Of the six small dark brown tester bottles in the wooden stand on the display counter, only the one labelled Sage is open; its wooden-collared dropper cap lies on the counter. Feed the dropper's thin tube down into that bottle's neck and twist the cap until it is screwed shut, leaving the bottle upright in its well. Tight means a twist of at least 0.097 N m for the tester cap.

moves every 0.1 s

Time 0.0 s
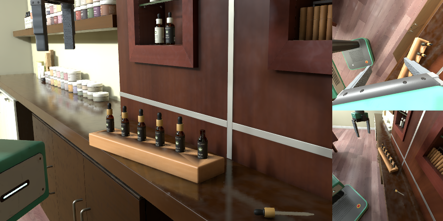C511 R437504468500600500523500597110e427427376

R500500500500500500460
R505502497500497499460
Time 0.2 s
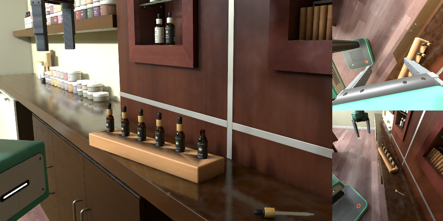C511 R437504468500600500523500597110e427427376

R512507493500492497460
R523513486499484495500
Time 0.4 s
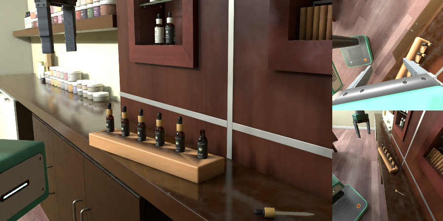C511 R441506466502600500516499599099e427427375

R535519479498477493460
R544524474496472491460
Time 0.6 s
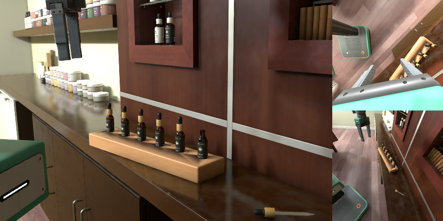C511 R449510461507600500497501600081e427426373

R548526471495469490460
R550527470494468489465
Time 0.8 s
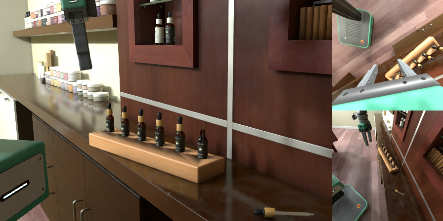C511 R456514457513599499480504598068e428424371

R551527470493467489500
R550528471491467489500
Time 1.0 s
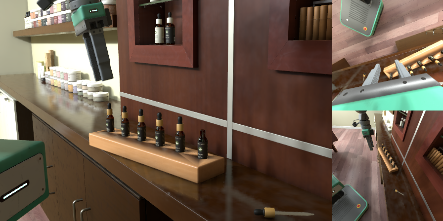C511 R470521449522597498453513587045e429424369

R550528471489467489500
R550528471488467489500
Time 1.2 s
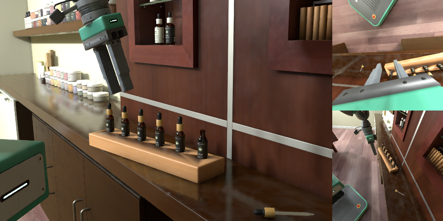C511 R480527443530595497435523572042e431424368

R551528470486466489500
R550528471485466489500
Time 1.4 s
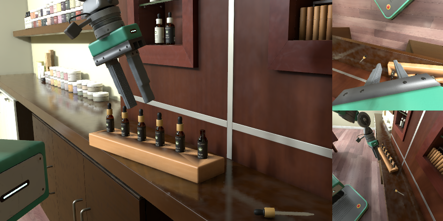C511 R490533437538592495422535552042e432425369

R551528471483465489500
R551529472481465489500
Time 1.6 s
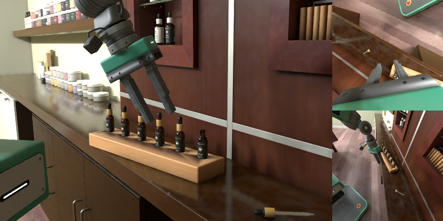C511 R501539431546589495415546526042e435426369

R550529473478465488500
R548530473475464488500
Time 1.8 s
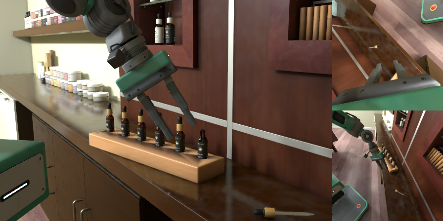C511 R511545426555584493416554496042e438429372

R548529474473464488500
R547530475470464489500
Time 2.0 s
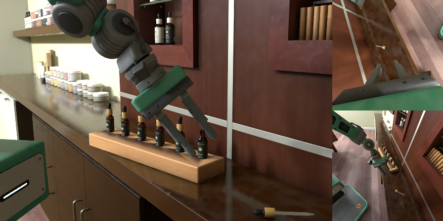C511 R519550422561579492423557471042e441433375

R543529478468465489500
R539527481466466488500
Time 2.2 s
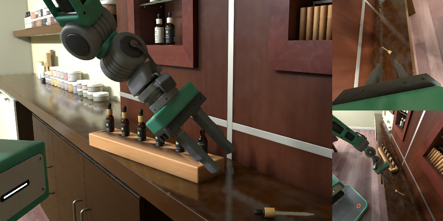C511 R530557416570570491443549434042e446438379

R535525484465468488500
R529523488465472489500
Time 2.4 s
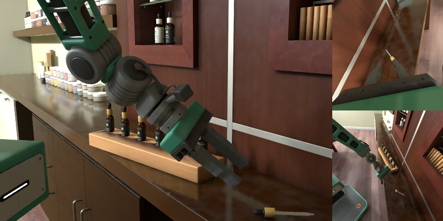C511 R537562413578562491463533413042e449445383

R523520492467476491500
R516516495473481492500
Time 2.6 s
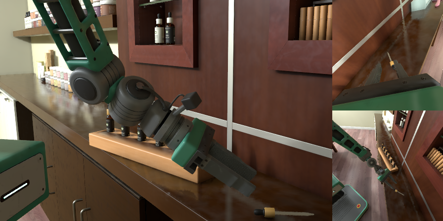C511 R541565412582557490476518405042e452452387

R510510497480487494500
R504505499489493496500
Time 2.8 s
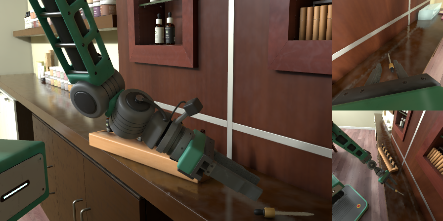C511 R543568411585551490487502401042e453457389

R501502501496497498500
hold
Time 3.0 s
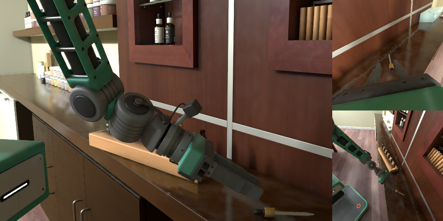C511 R543568411586550490489500401042e453459390

R500500500500500500500
hold
R501501499500500500492
R504504498
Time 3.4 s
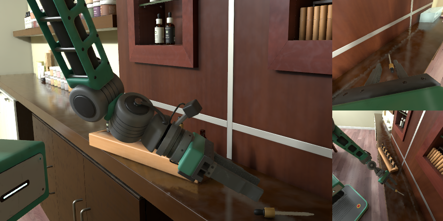C511 R543568411586550490489500401042e453459390

R508508496
R512513494
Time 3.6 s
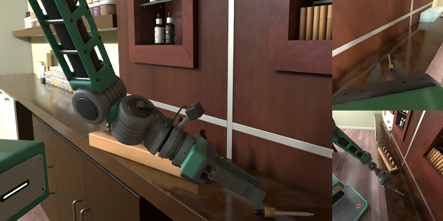C511 R545570410586550490489500401039e454461390

R513516494
R512516495
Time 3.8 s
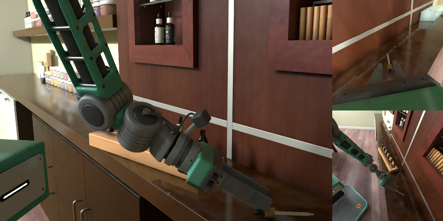C511 R548573409586550490489500401034e456464390

R509514497
R506510498
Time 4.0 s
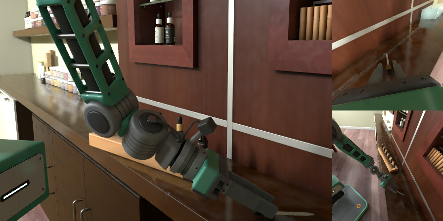C511 R550576408586550490489500401034e458466390

R503506498
hold
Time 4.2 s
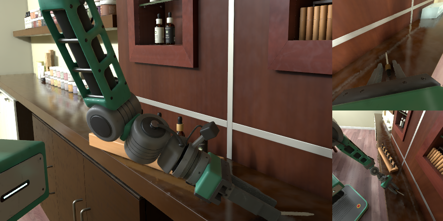C511 R551578408586550490489500401034e459468390

hold
R500500500500500500466
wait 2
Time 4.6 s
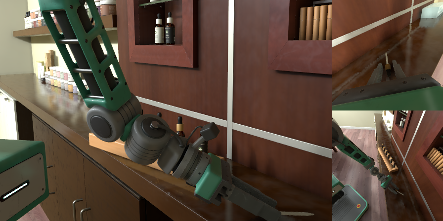C511 R551578408586550490489500401034e459468390

hold
R500500500
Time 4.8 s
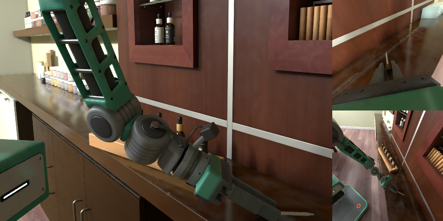C511 R551578408586550490489500401025e459468390

hold
hold
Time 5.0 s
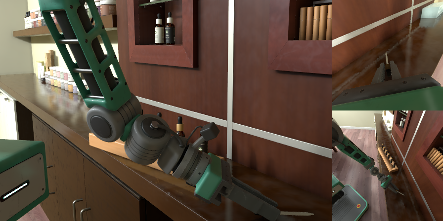C511 R551578408586550490489500401019e459468390

hold
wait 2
R499492501
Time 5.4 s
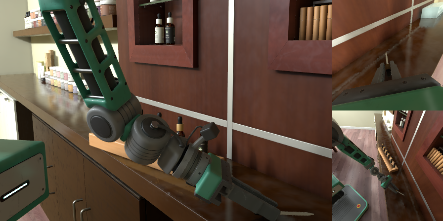C511 R551578408586550490489500401019e459468390

R498483503502501501500
R496472508512504503500
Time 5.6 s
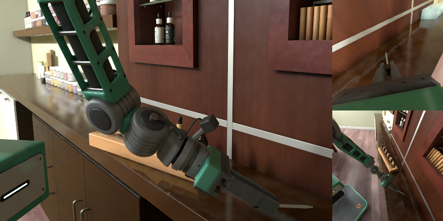C511 R550574409586551491488503401019e458465389

R493464513523508507500
R488458522533512511500
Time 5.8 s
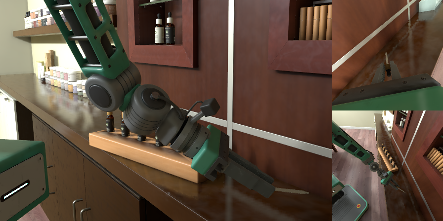C511 R549568411583555494483516403019e457455386

R482456531539515514500
R479458538541519517500
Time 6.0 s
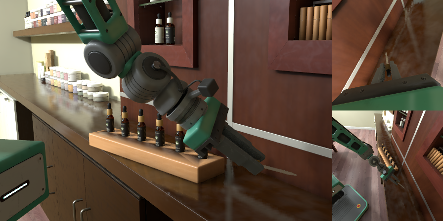C511 R545558417578563502471540413019e454444379

R478460542541521520500
R477464544539522522500
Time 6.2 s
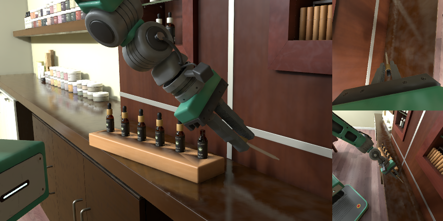C511 R540548428568572514448560440019e451435373

R475467547537524524500
R475472548534525527500
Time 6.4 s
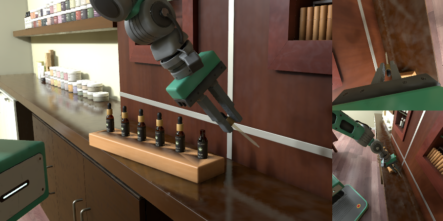C511 R534542438558579522429562467019e449431369

R477475548532526528500
R478479548530527530500
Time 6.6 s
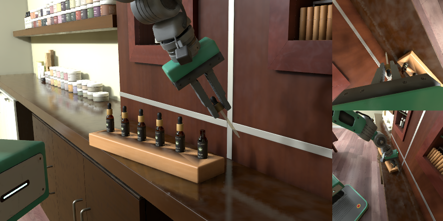C511 R529537448546583530414550494019e449429367

R478483547526527531500
R483489542522525529500
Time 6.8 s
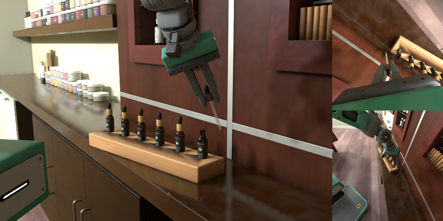C511 R525533457534586537406529519019e451429367

R487495535517521526500
R492500524512515520500
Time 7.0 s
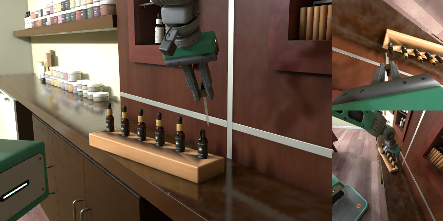C511 R523533464525587542407510535019e453431369

R496502515508510513500
R499502507504505507500
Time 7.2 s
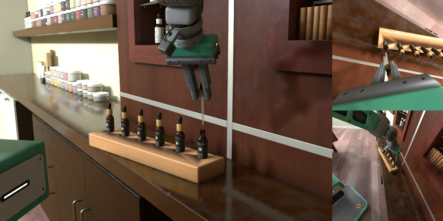C511 R522533466521587545409501540019e456433370

R500501502
hold
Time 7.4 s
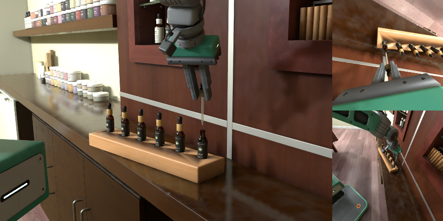C511 R522533467520587545409500541019e456434370

hold
hold
R500502500
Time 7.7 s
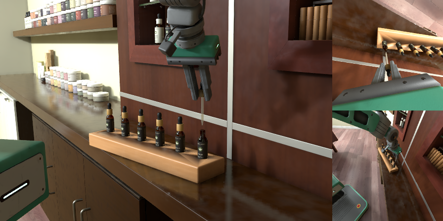C511 R522533466520587545409500541019e456434370

R500504500
R500506500500500499500
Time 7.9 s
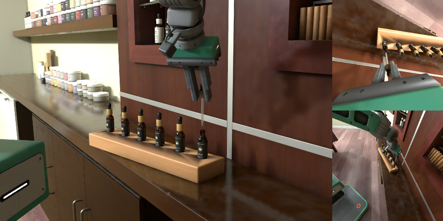C511 R522534467520587545409500541019e457434370

R500506499
R500506499
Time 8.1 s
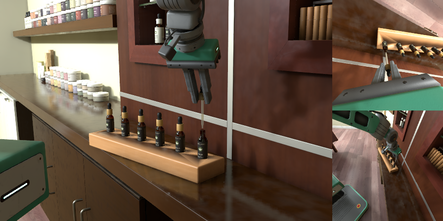C511 R522535466521587545409500541019e457434371

R500505500
R500506500
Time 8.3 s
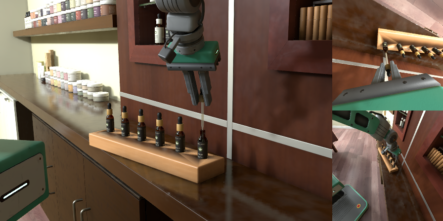C511 R522537466521587545409500541019e457435371

R500506500
hold
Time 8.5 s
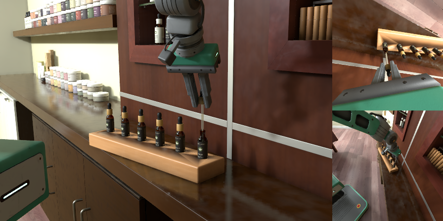C511 R522538466521587545409501541019e457435371

hold
hold
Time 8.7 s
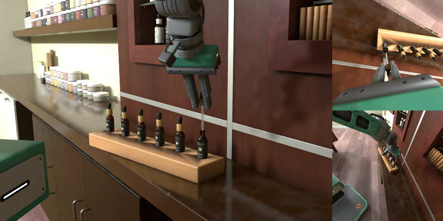C511 R522538466521587545409501541019e457435371

R500506499501500500500
R499514500
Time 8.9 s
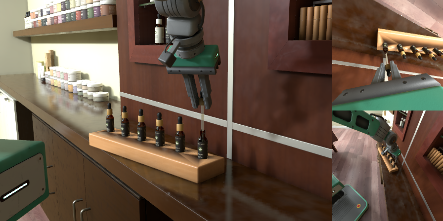C511 R522539466521586546409500541019e457435371

R499521500502499499500
R499523500503499498500
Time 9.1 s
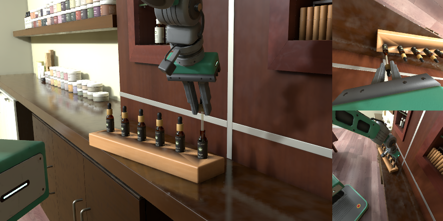C511 R522543467521586547408500540019e458437372

R499523500502499498500
R500520501502499499500
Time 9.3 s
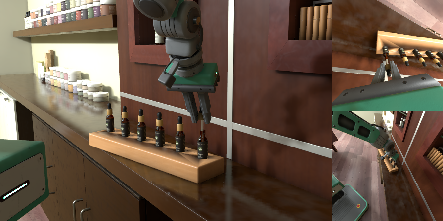C511 R522548466522585548408501540019e459439373

R500516501
R500512500
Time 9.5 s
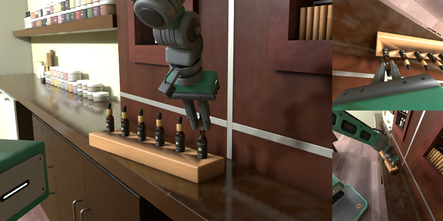C511 R522552467522584549408501539019e460441374

R500508500
R500506500500501499500
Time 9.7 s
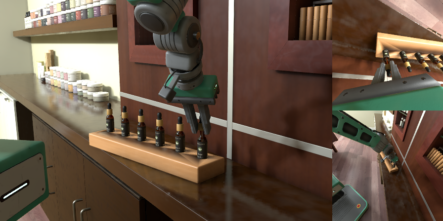C511 R522554467522584549408501539019e460442374

R500503500500505500500
R499503500500508501500
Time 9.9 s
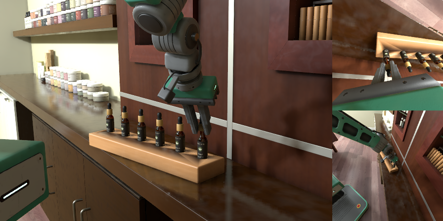C511 R522554467524584549409501542019e460441375

R499503500500510501500
R500503499499511500500
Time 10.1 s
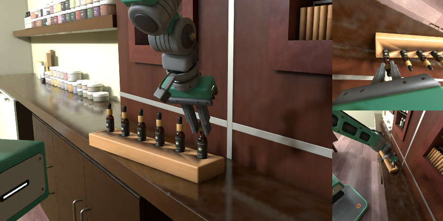C511 R522554467526584548411500546019e459441375

R499503499499512501500
R499503499500512501500
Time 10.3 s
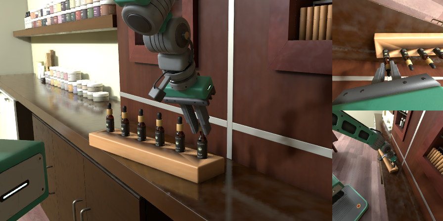C511 R522554467530584545416500555019e457441376

R499503499500511501500
R500501500500510500500
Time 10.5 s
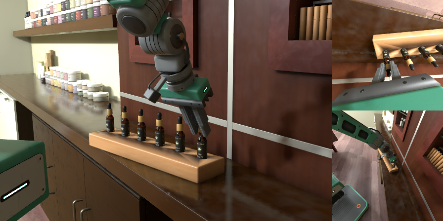C511 R522555467533584543421500561019e456441377

R500499500500506500500
hold
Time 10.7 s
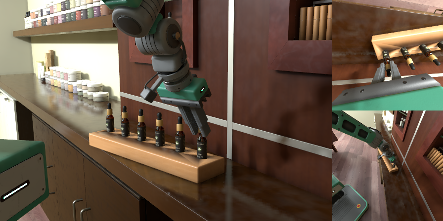C511 R522555467535584541424500565019e455441378

hold
hold
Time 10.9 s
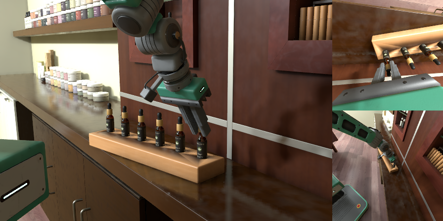C511 R522555467535584541424500566019e455441378

hold
R500502499499500501500
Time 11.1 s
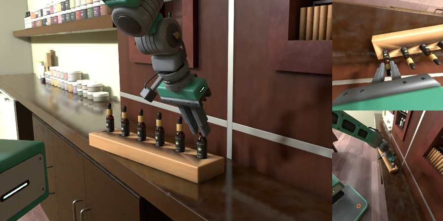C511 R522555467535584541424500565019e455441378

R501503499497500502500
R501504499497500502500
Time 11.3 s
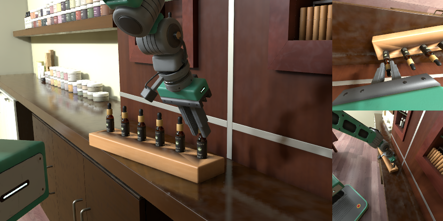C511 R522555467534585539424500565019e455442379

R501505499498500501500
R500505499
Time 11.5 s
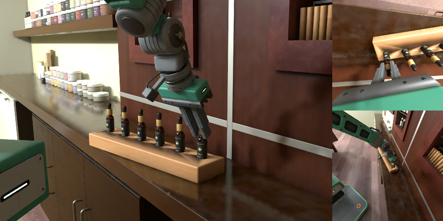C511 R522556466533586538424500566019e456443379

R500503500499502500500
R500503500499508500500
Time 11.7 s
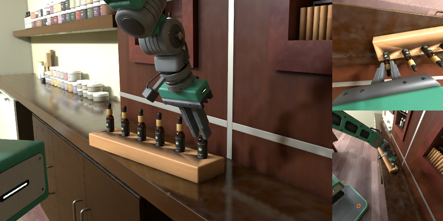C511 R522556467534586537425501566019e456443380

R500503499500514500500
R499503499500517500500
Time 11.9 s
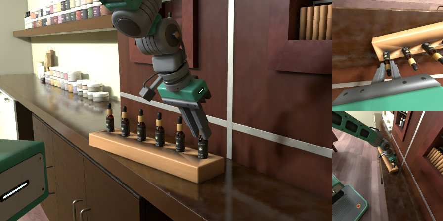C511 R522556467537586534432501573019e454443381

R499503500500518500500
R499503500500519501500
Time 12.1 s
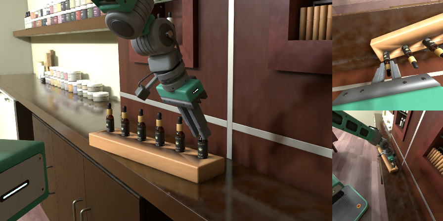C511 R522556466541586529442500581019e453445383

R499503500500519501500
R499503499500518500500
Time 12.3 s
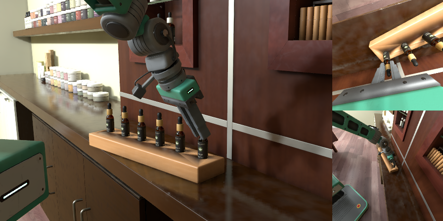C511 R522556467544586525450500587019e451446385

R499503499499518500500
R499503500499518500500
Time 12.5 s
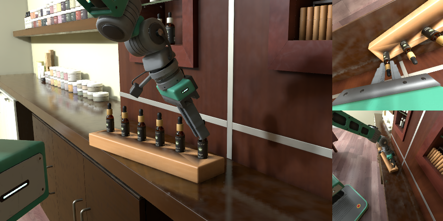C511 R522556466547586518465500594019e450449388

R500503500500519500500
R499503500500517500500
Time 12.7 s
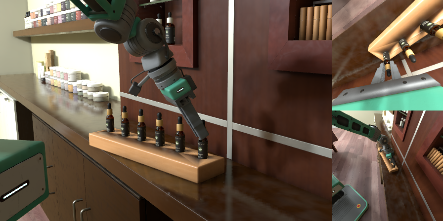C511 R522556467549586511478500598019e449452391

R499503500500514501500
R499503499500509501500
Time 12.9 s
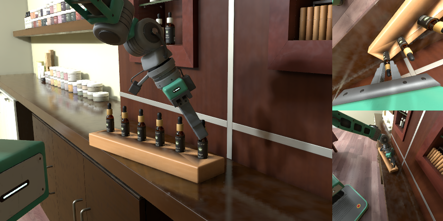C511 R522557467550586506489500599019e448455393

hold
hold
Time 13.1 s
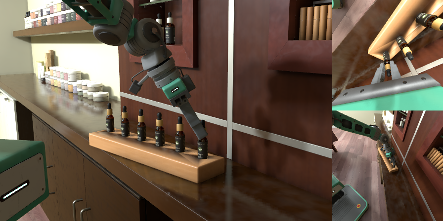C511 R522557467550587504492500600019e448456394

R500502499
R500501499499500500514
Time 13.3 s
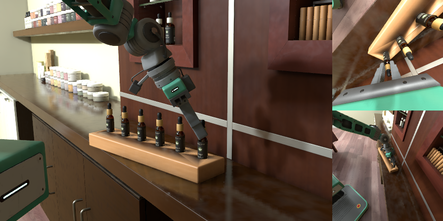C511 R522557467550587504492500600019e448456394

hold
R499500500
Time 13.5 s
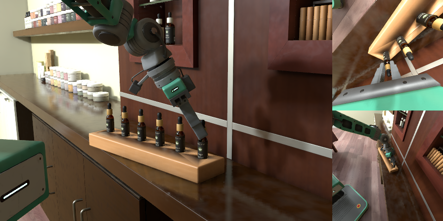C511 R522557466550586504492501600019e448456394

hold
R500500500
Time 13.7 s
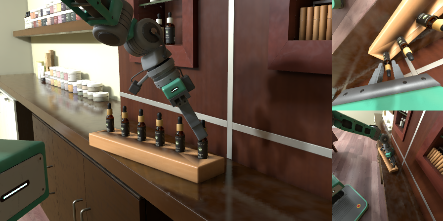C511 R522557466550587504492501600033e448456394

hold
R501500500500499501500
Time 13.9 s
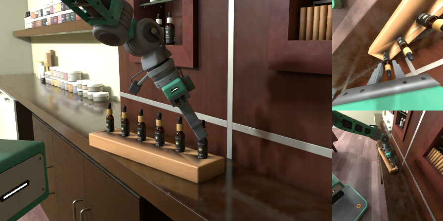C511 R522557466550587504492501600033e448456394

R500499500500495505500
R500498500499491510500
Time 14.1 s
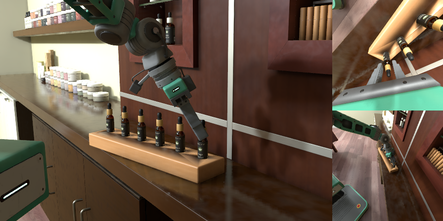C511 R522557467549587504490501600033e449455393

R500498499498484515500
R500498500496477519500
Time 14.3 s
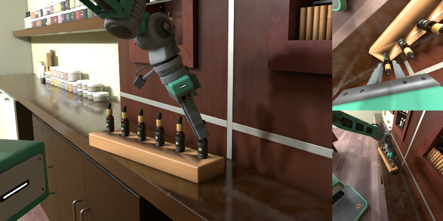C511 R522556467538592508479501598033e452454391

R500498500493472521500
R501498500491469520500
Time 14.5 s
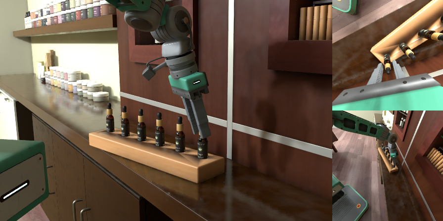C511 R522556466523597509460501592033e458456389

R501498500490465517500
R501499500490463513500
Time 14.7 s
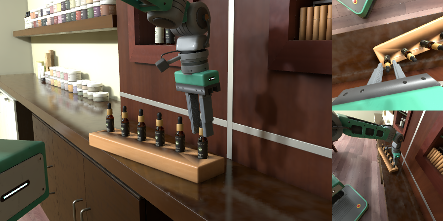C511 R522555467509599505439501579033e464463390

R500500500492458508500
R500501499496452504500
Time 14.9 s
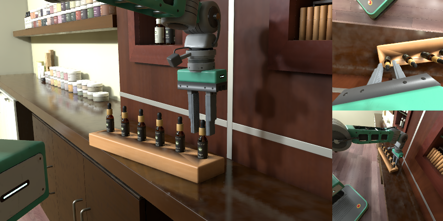C511 R522556467501600500418501558033e467473392

R500499499499448501500
R500499500500447500500
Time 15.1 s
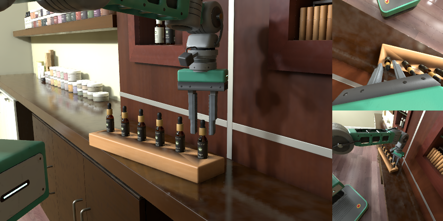C511 R522555466500600500403500524033e468475392

R500501500500447500500
R500501500500447500500
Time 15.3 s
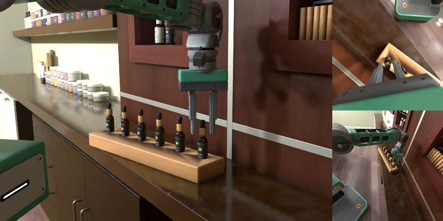C511 R522555467500600500401500485033e468475392

R500499500500447500500
R500500500500447500500
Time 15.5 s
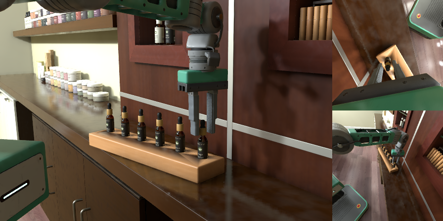C511 R522555467500600500414500449033e468475392

R500500500500447500500
R500500500500447500500
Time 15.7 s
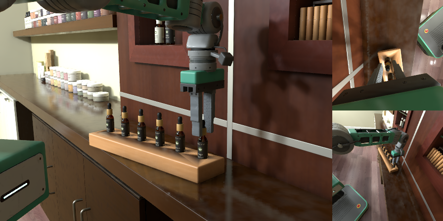C511 R522555466500600500440500420033e468475392

R500500500500447500495
R500500500500447500500
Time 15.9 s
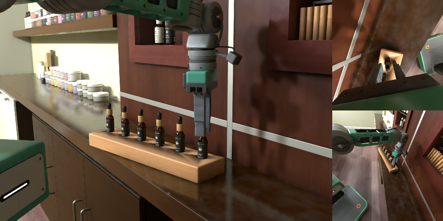C511 R522556467500600500474500403033e468476392

R500499500500447500500
R500499500500446500500
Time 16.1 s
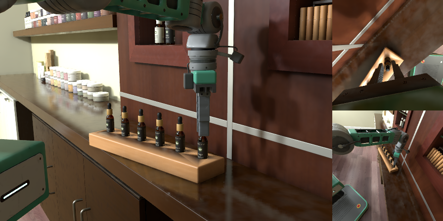C511 R522555467500600500513500401028e468476392

R500500500500451500500
R500500500500460500500
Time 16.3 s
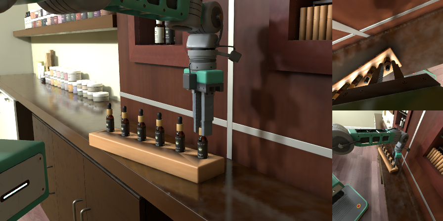C511 R522555467500600500548500412028e468476392

R500500500500473500472
R500500500500487500500
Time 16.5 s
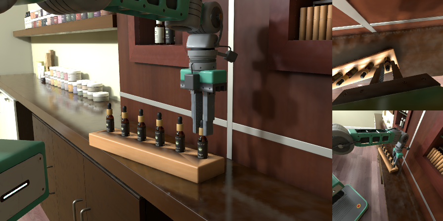C511 R522555467500600500566500424020e468476392

hold
hold
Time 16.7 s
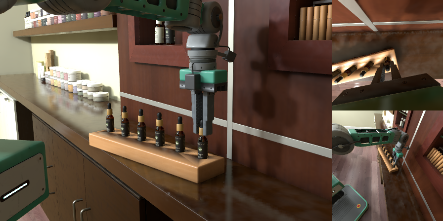C511 R522555467500600500568500427019e468476392

hold
hold
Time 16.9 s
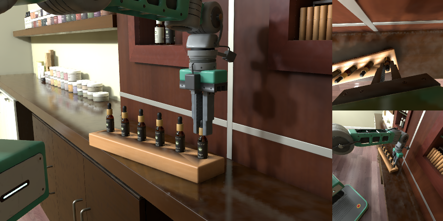C511 R522555467500600500568500426019e468476392

R500501500
R500502500500502500500
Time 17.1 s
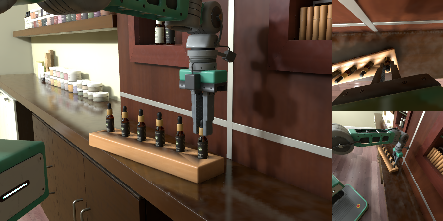C511 R522555467500600500568500426019e468476392

R500503500500511500500
R500504500500524500500
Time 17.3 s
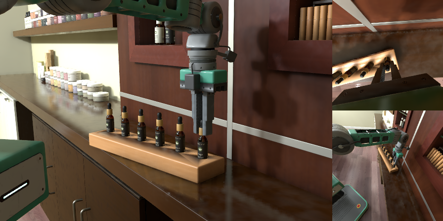C511 R522555467500600500563500422019e468476392

R500504500500539500500
R500504500500550500500
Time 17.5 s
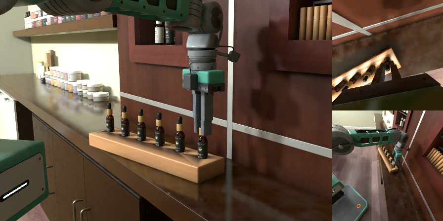C511 R522555467500600500548500412019e468477392

R500504500500555500500
R500504499500557500500
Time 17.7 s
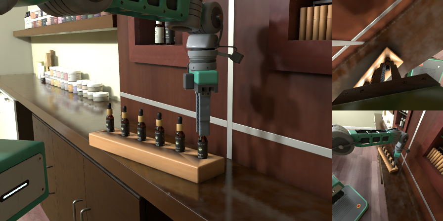C511 R522556467500600500502500400019e468477392

R500504499500557500500
R500504500500557500500
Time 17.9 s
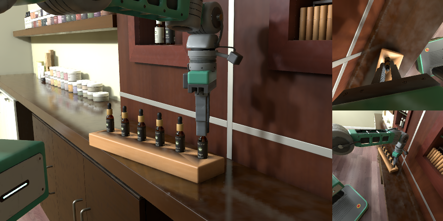C511 R522556467500600500462500407019e468476392

R500504500500557500500
R500504500500557500500
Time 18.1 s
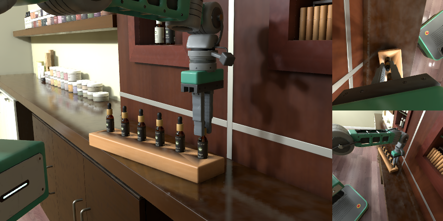C511 R522556467500600500428500430019e468476392

R500504499500557500500
R500504499500557500500
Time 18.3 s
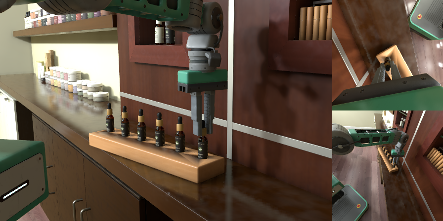C511 R522556467500600500407500464019e468476392

R500504499500557500500
R500504499499557500500
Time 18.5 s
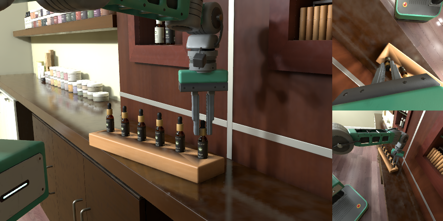C511 R522556467500600501400500505019e468475392

R500504499499557500500
R500505500500557500500
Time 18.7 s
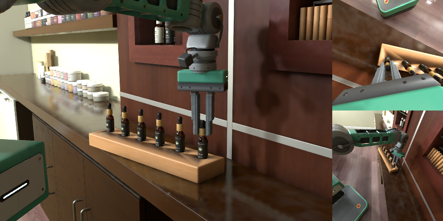C511 R522556467500600500410500544019e468476392

R500505499500557500500
R500506499500558500500
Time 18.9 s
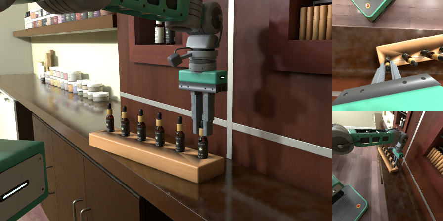C511 R522556467500600500435500576019e468476392

R500507499500557500500
R500508499500557500500
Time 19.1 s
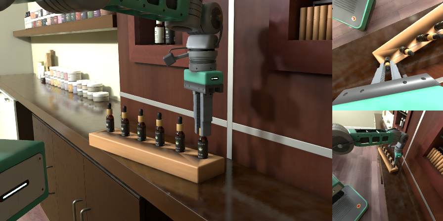C511 R522556467500600501470500595019e468476392

R500509499499558501500
R500510499499558501500
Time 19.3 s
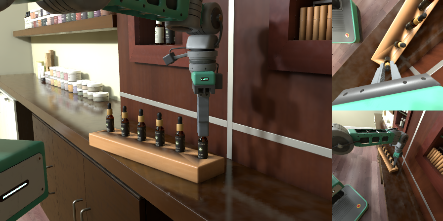C511 R522556467500600500511500599019e468477392

R500510499500558500500
R499511499500557500500
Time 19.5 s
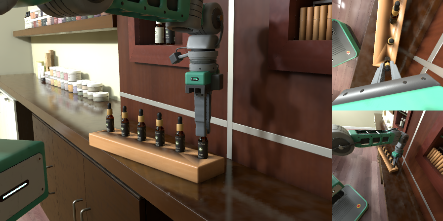C511 R522556467500600500551499586019e468477392

R499512499499556500500
R500512499499555501500
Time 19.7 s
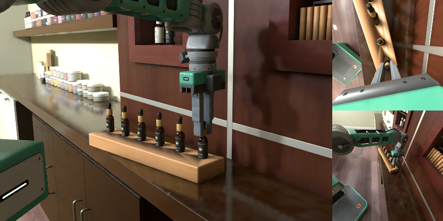C511 R522556467500600500580499560019e468477392

R500513499500545501500
R499513499500531500500
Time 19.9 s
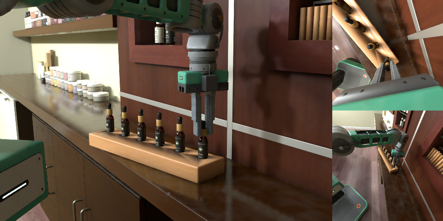C511 R522556467500600500595500530019e468477392

R499513499500517500500
hold
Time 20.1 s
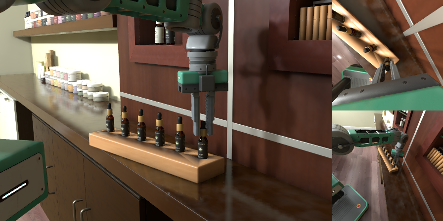C511 R522556467501600501599499516019e468476392

hold
hold
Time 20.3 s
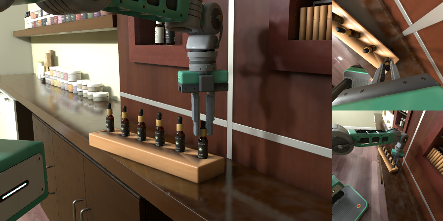C511 R522556467501600501599499515019e468476392

R500515499
R500518499
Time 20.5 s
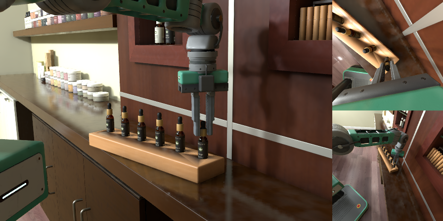C511 R522556467501600501599499515019e468476392

R499521499499504501500
R499524499499508501500
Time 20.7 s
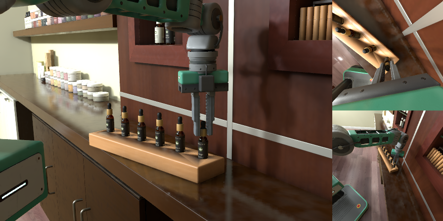C511 R522556467500600501599500513019e468478392

R499527499499513500500
R499529498500516500500
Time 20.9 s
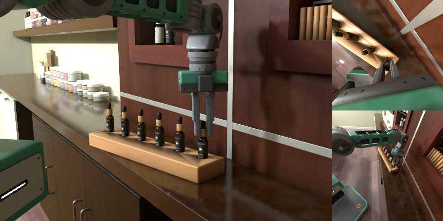C511 R522556467501600500600499505019e468478393

R499529498500518501500
R499529498499518501500
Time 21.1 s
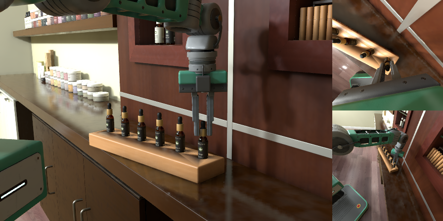C511 R522556467501600501600499492019e468477392

R499529498498518501500
R499529498499519501500
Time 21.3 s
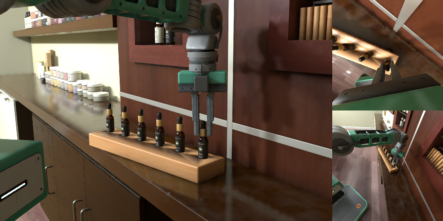C511 R523556467501600501598499480019e468478393

R499529497499519502500
R499529496499518502500
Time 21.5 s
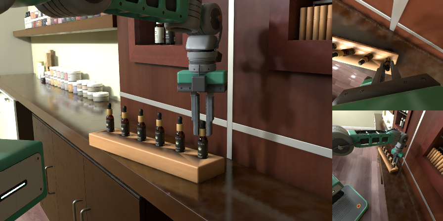C511 R522556467501600502595500468019e468478392

R499529496498512501500
hold
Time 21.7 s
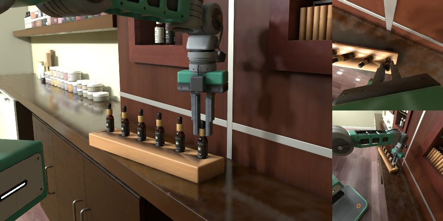C511 R522556468501600502592500460019e468477392

hold
R499529496498502501500
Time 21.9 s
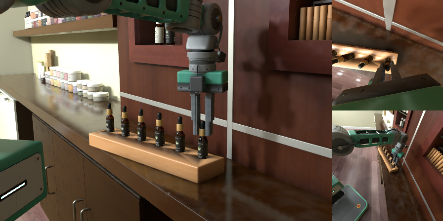C511 R522556468501600502591500459019e468477392

hold
hold
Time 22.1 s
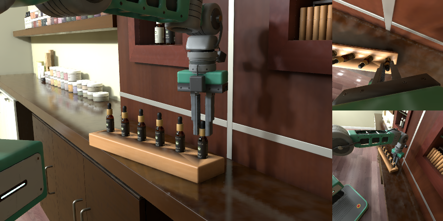C511 R522556468501600502591500458019e468477392

R499515496
R499503496498501501518
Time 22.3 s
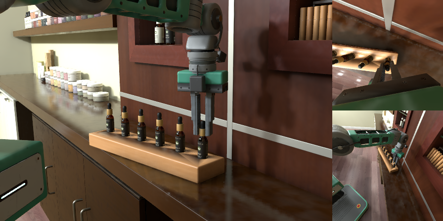C511 R522556467501600502591500458019e468477392

R499501496
R499500497
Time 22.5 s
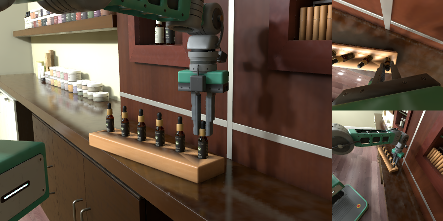C511 R523556467500600501590500457019e468475392

hold
hold
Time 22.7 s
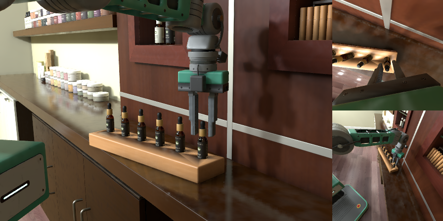C511 R522556466500600500590500457032e468475392

hold
R500500500500500500503
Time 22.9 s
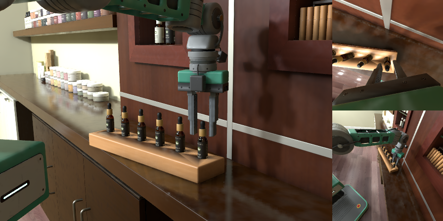C511 R522556466500600500590500457037e468475392

R500495500
R499487499
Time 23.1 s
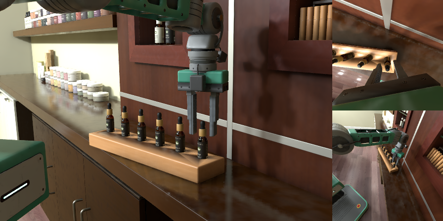C511 R522555467500600500590500457040e468475392

R496476496
R493469494500500500526
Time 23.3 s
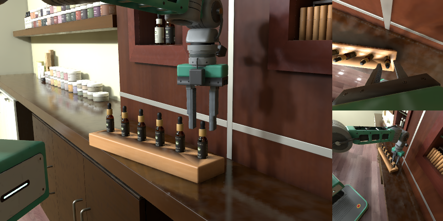C511 R522552466500600500590500457040e467471391

R488467489
R483470485
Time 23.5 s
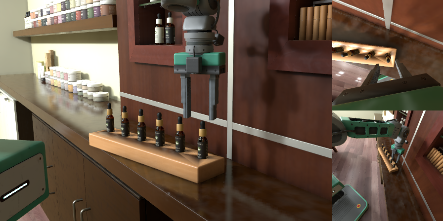C511 R520545465500600501590500457053e465462389

R480475482
R480482481
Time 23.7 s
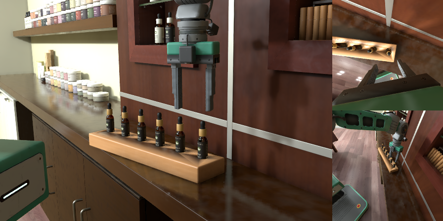C511 R515538460500600501590500457066e462452386

R483489484
R488494489
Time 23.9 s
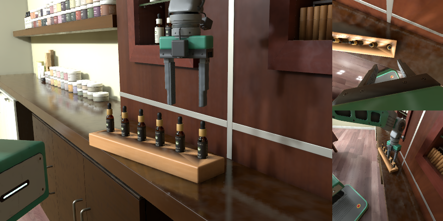C511 R512536457500600501590500457066e459446382

R494498495
hold
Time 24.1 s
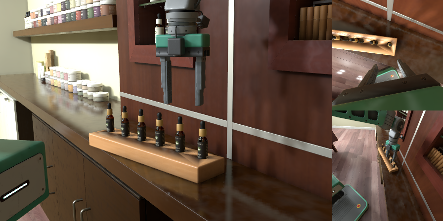C511 R510535456500600501590500457066e458444381

hold
hold
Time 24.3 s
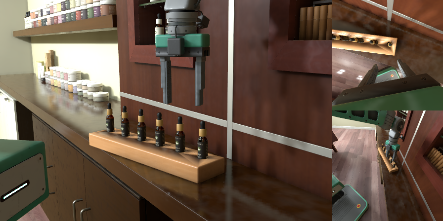C511 R510535456500600500590500457066e458444381

hold
hold
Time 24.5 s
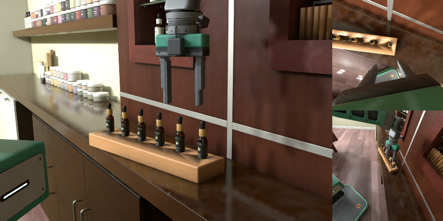C511 R510535456500600500590500457066e458444381

hold
hold
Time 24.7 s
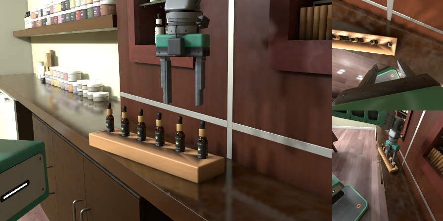C511 R510535456500600500590500457066e458444382

hold
hold
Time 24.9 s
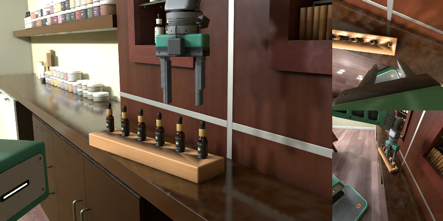C511 R510535456500600500590500457066e458444382

done
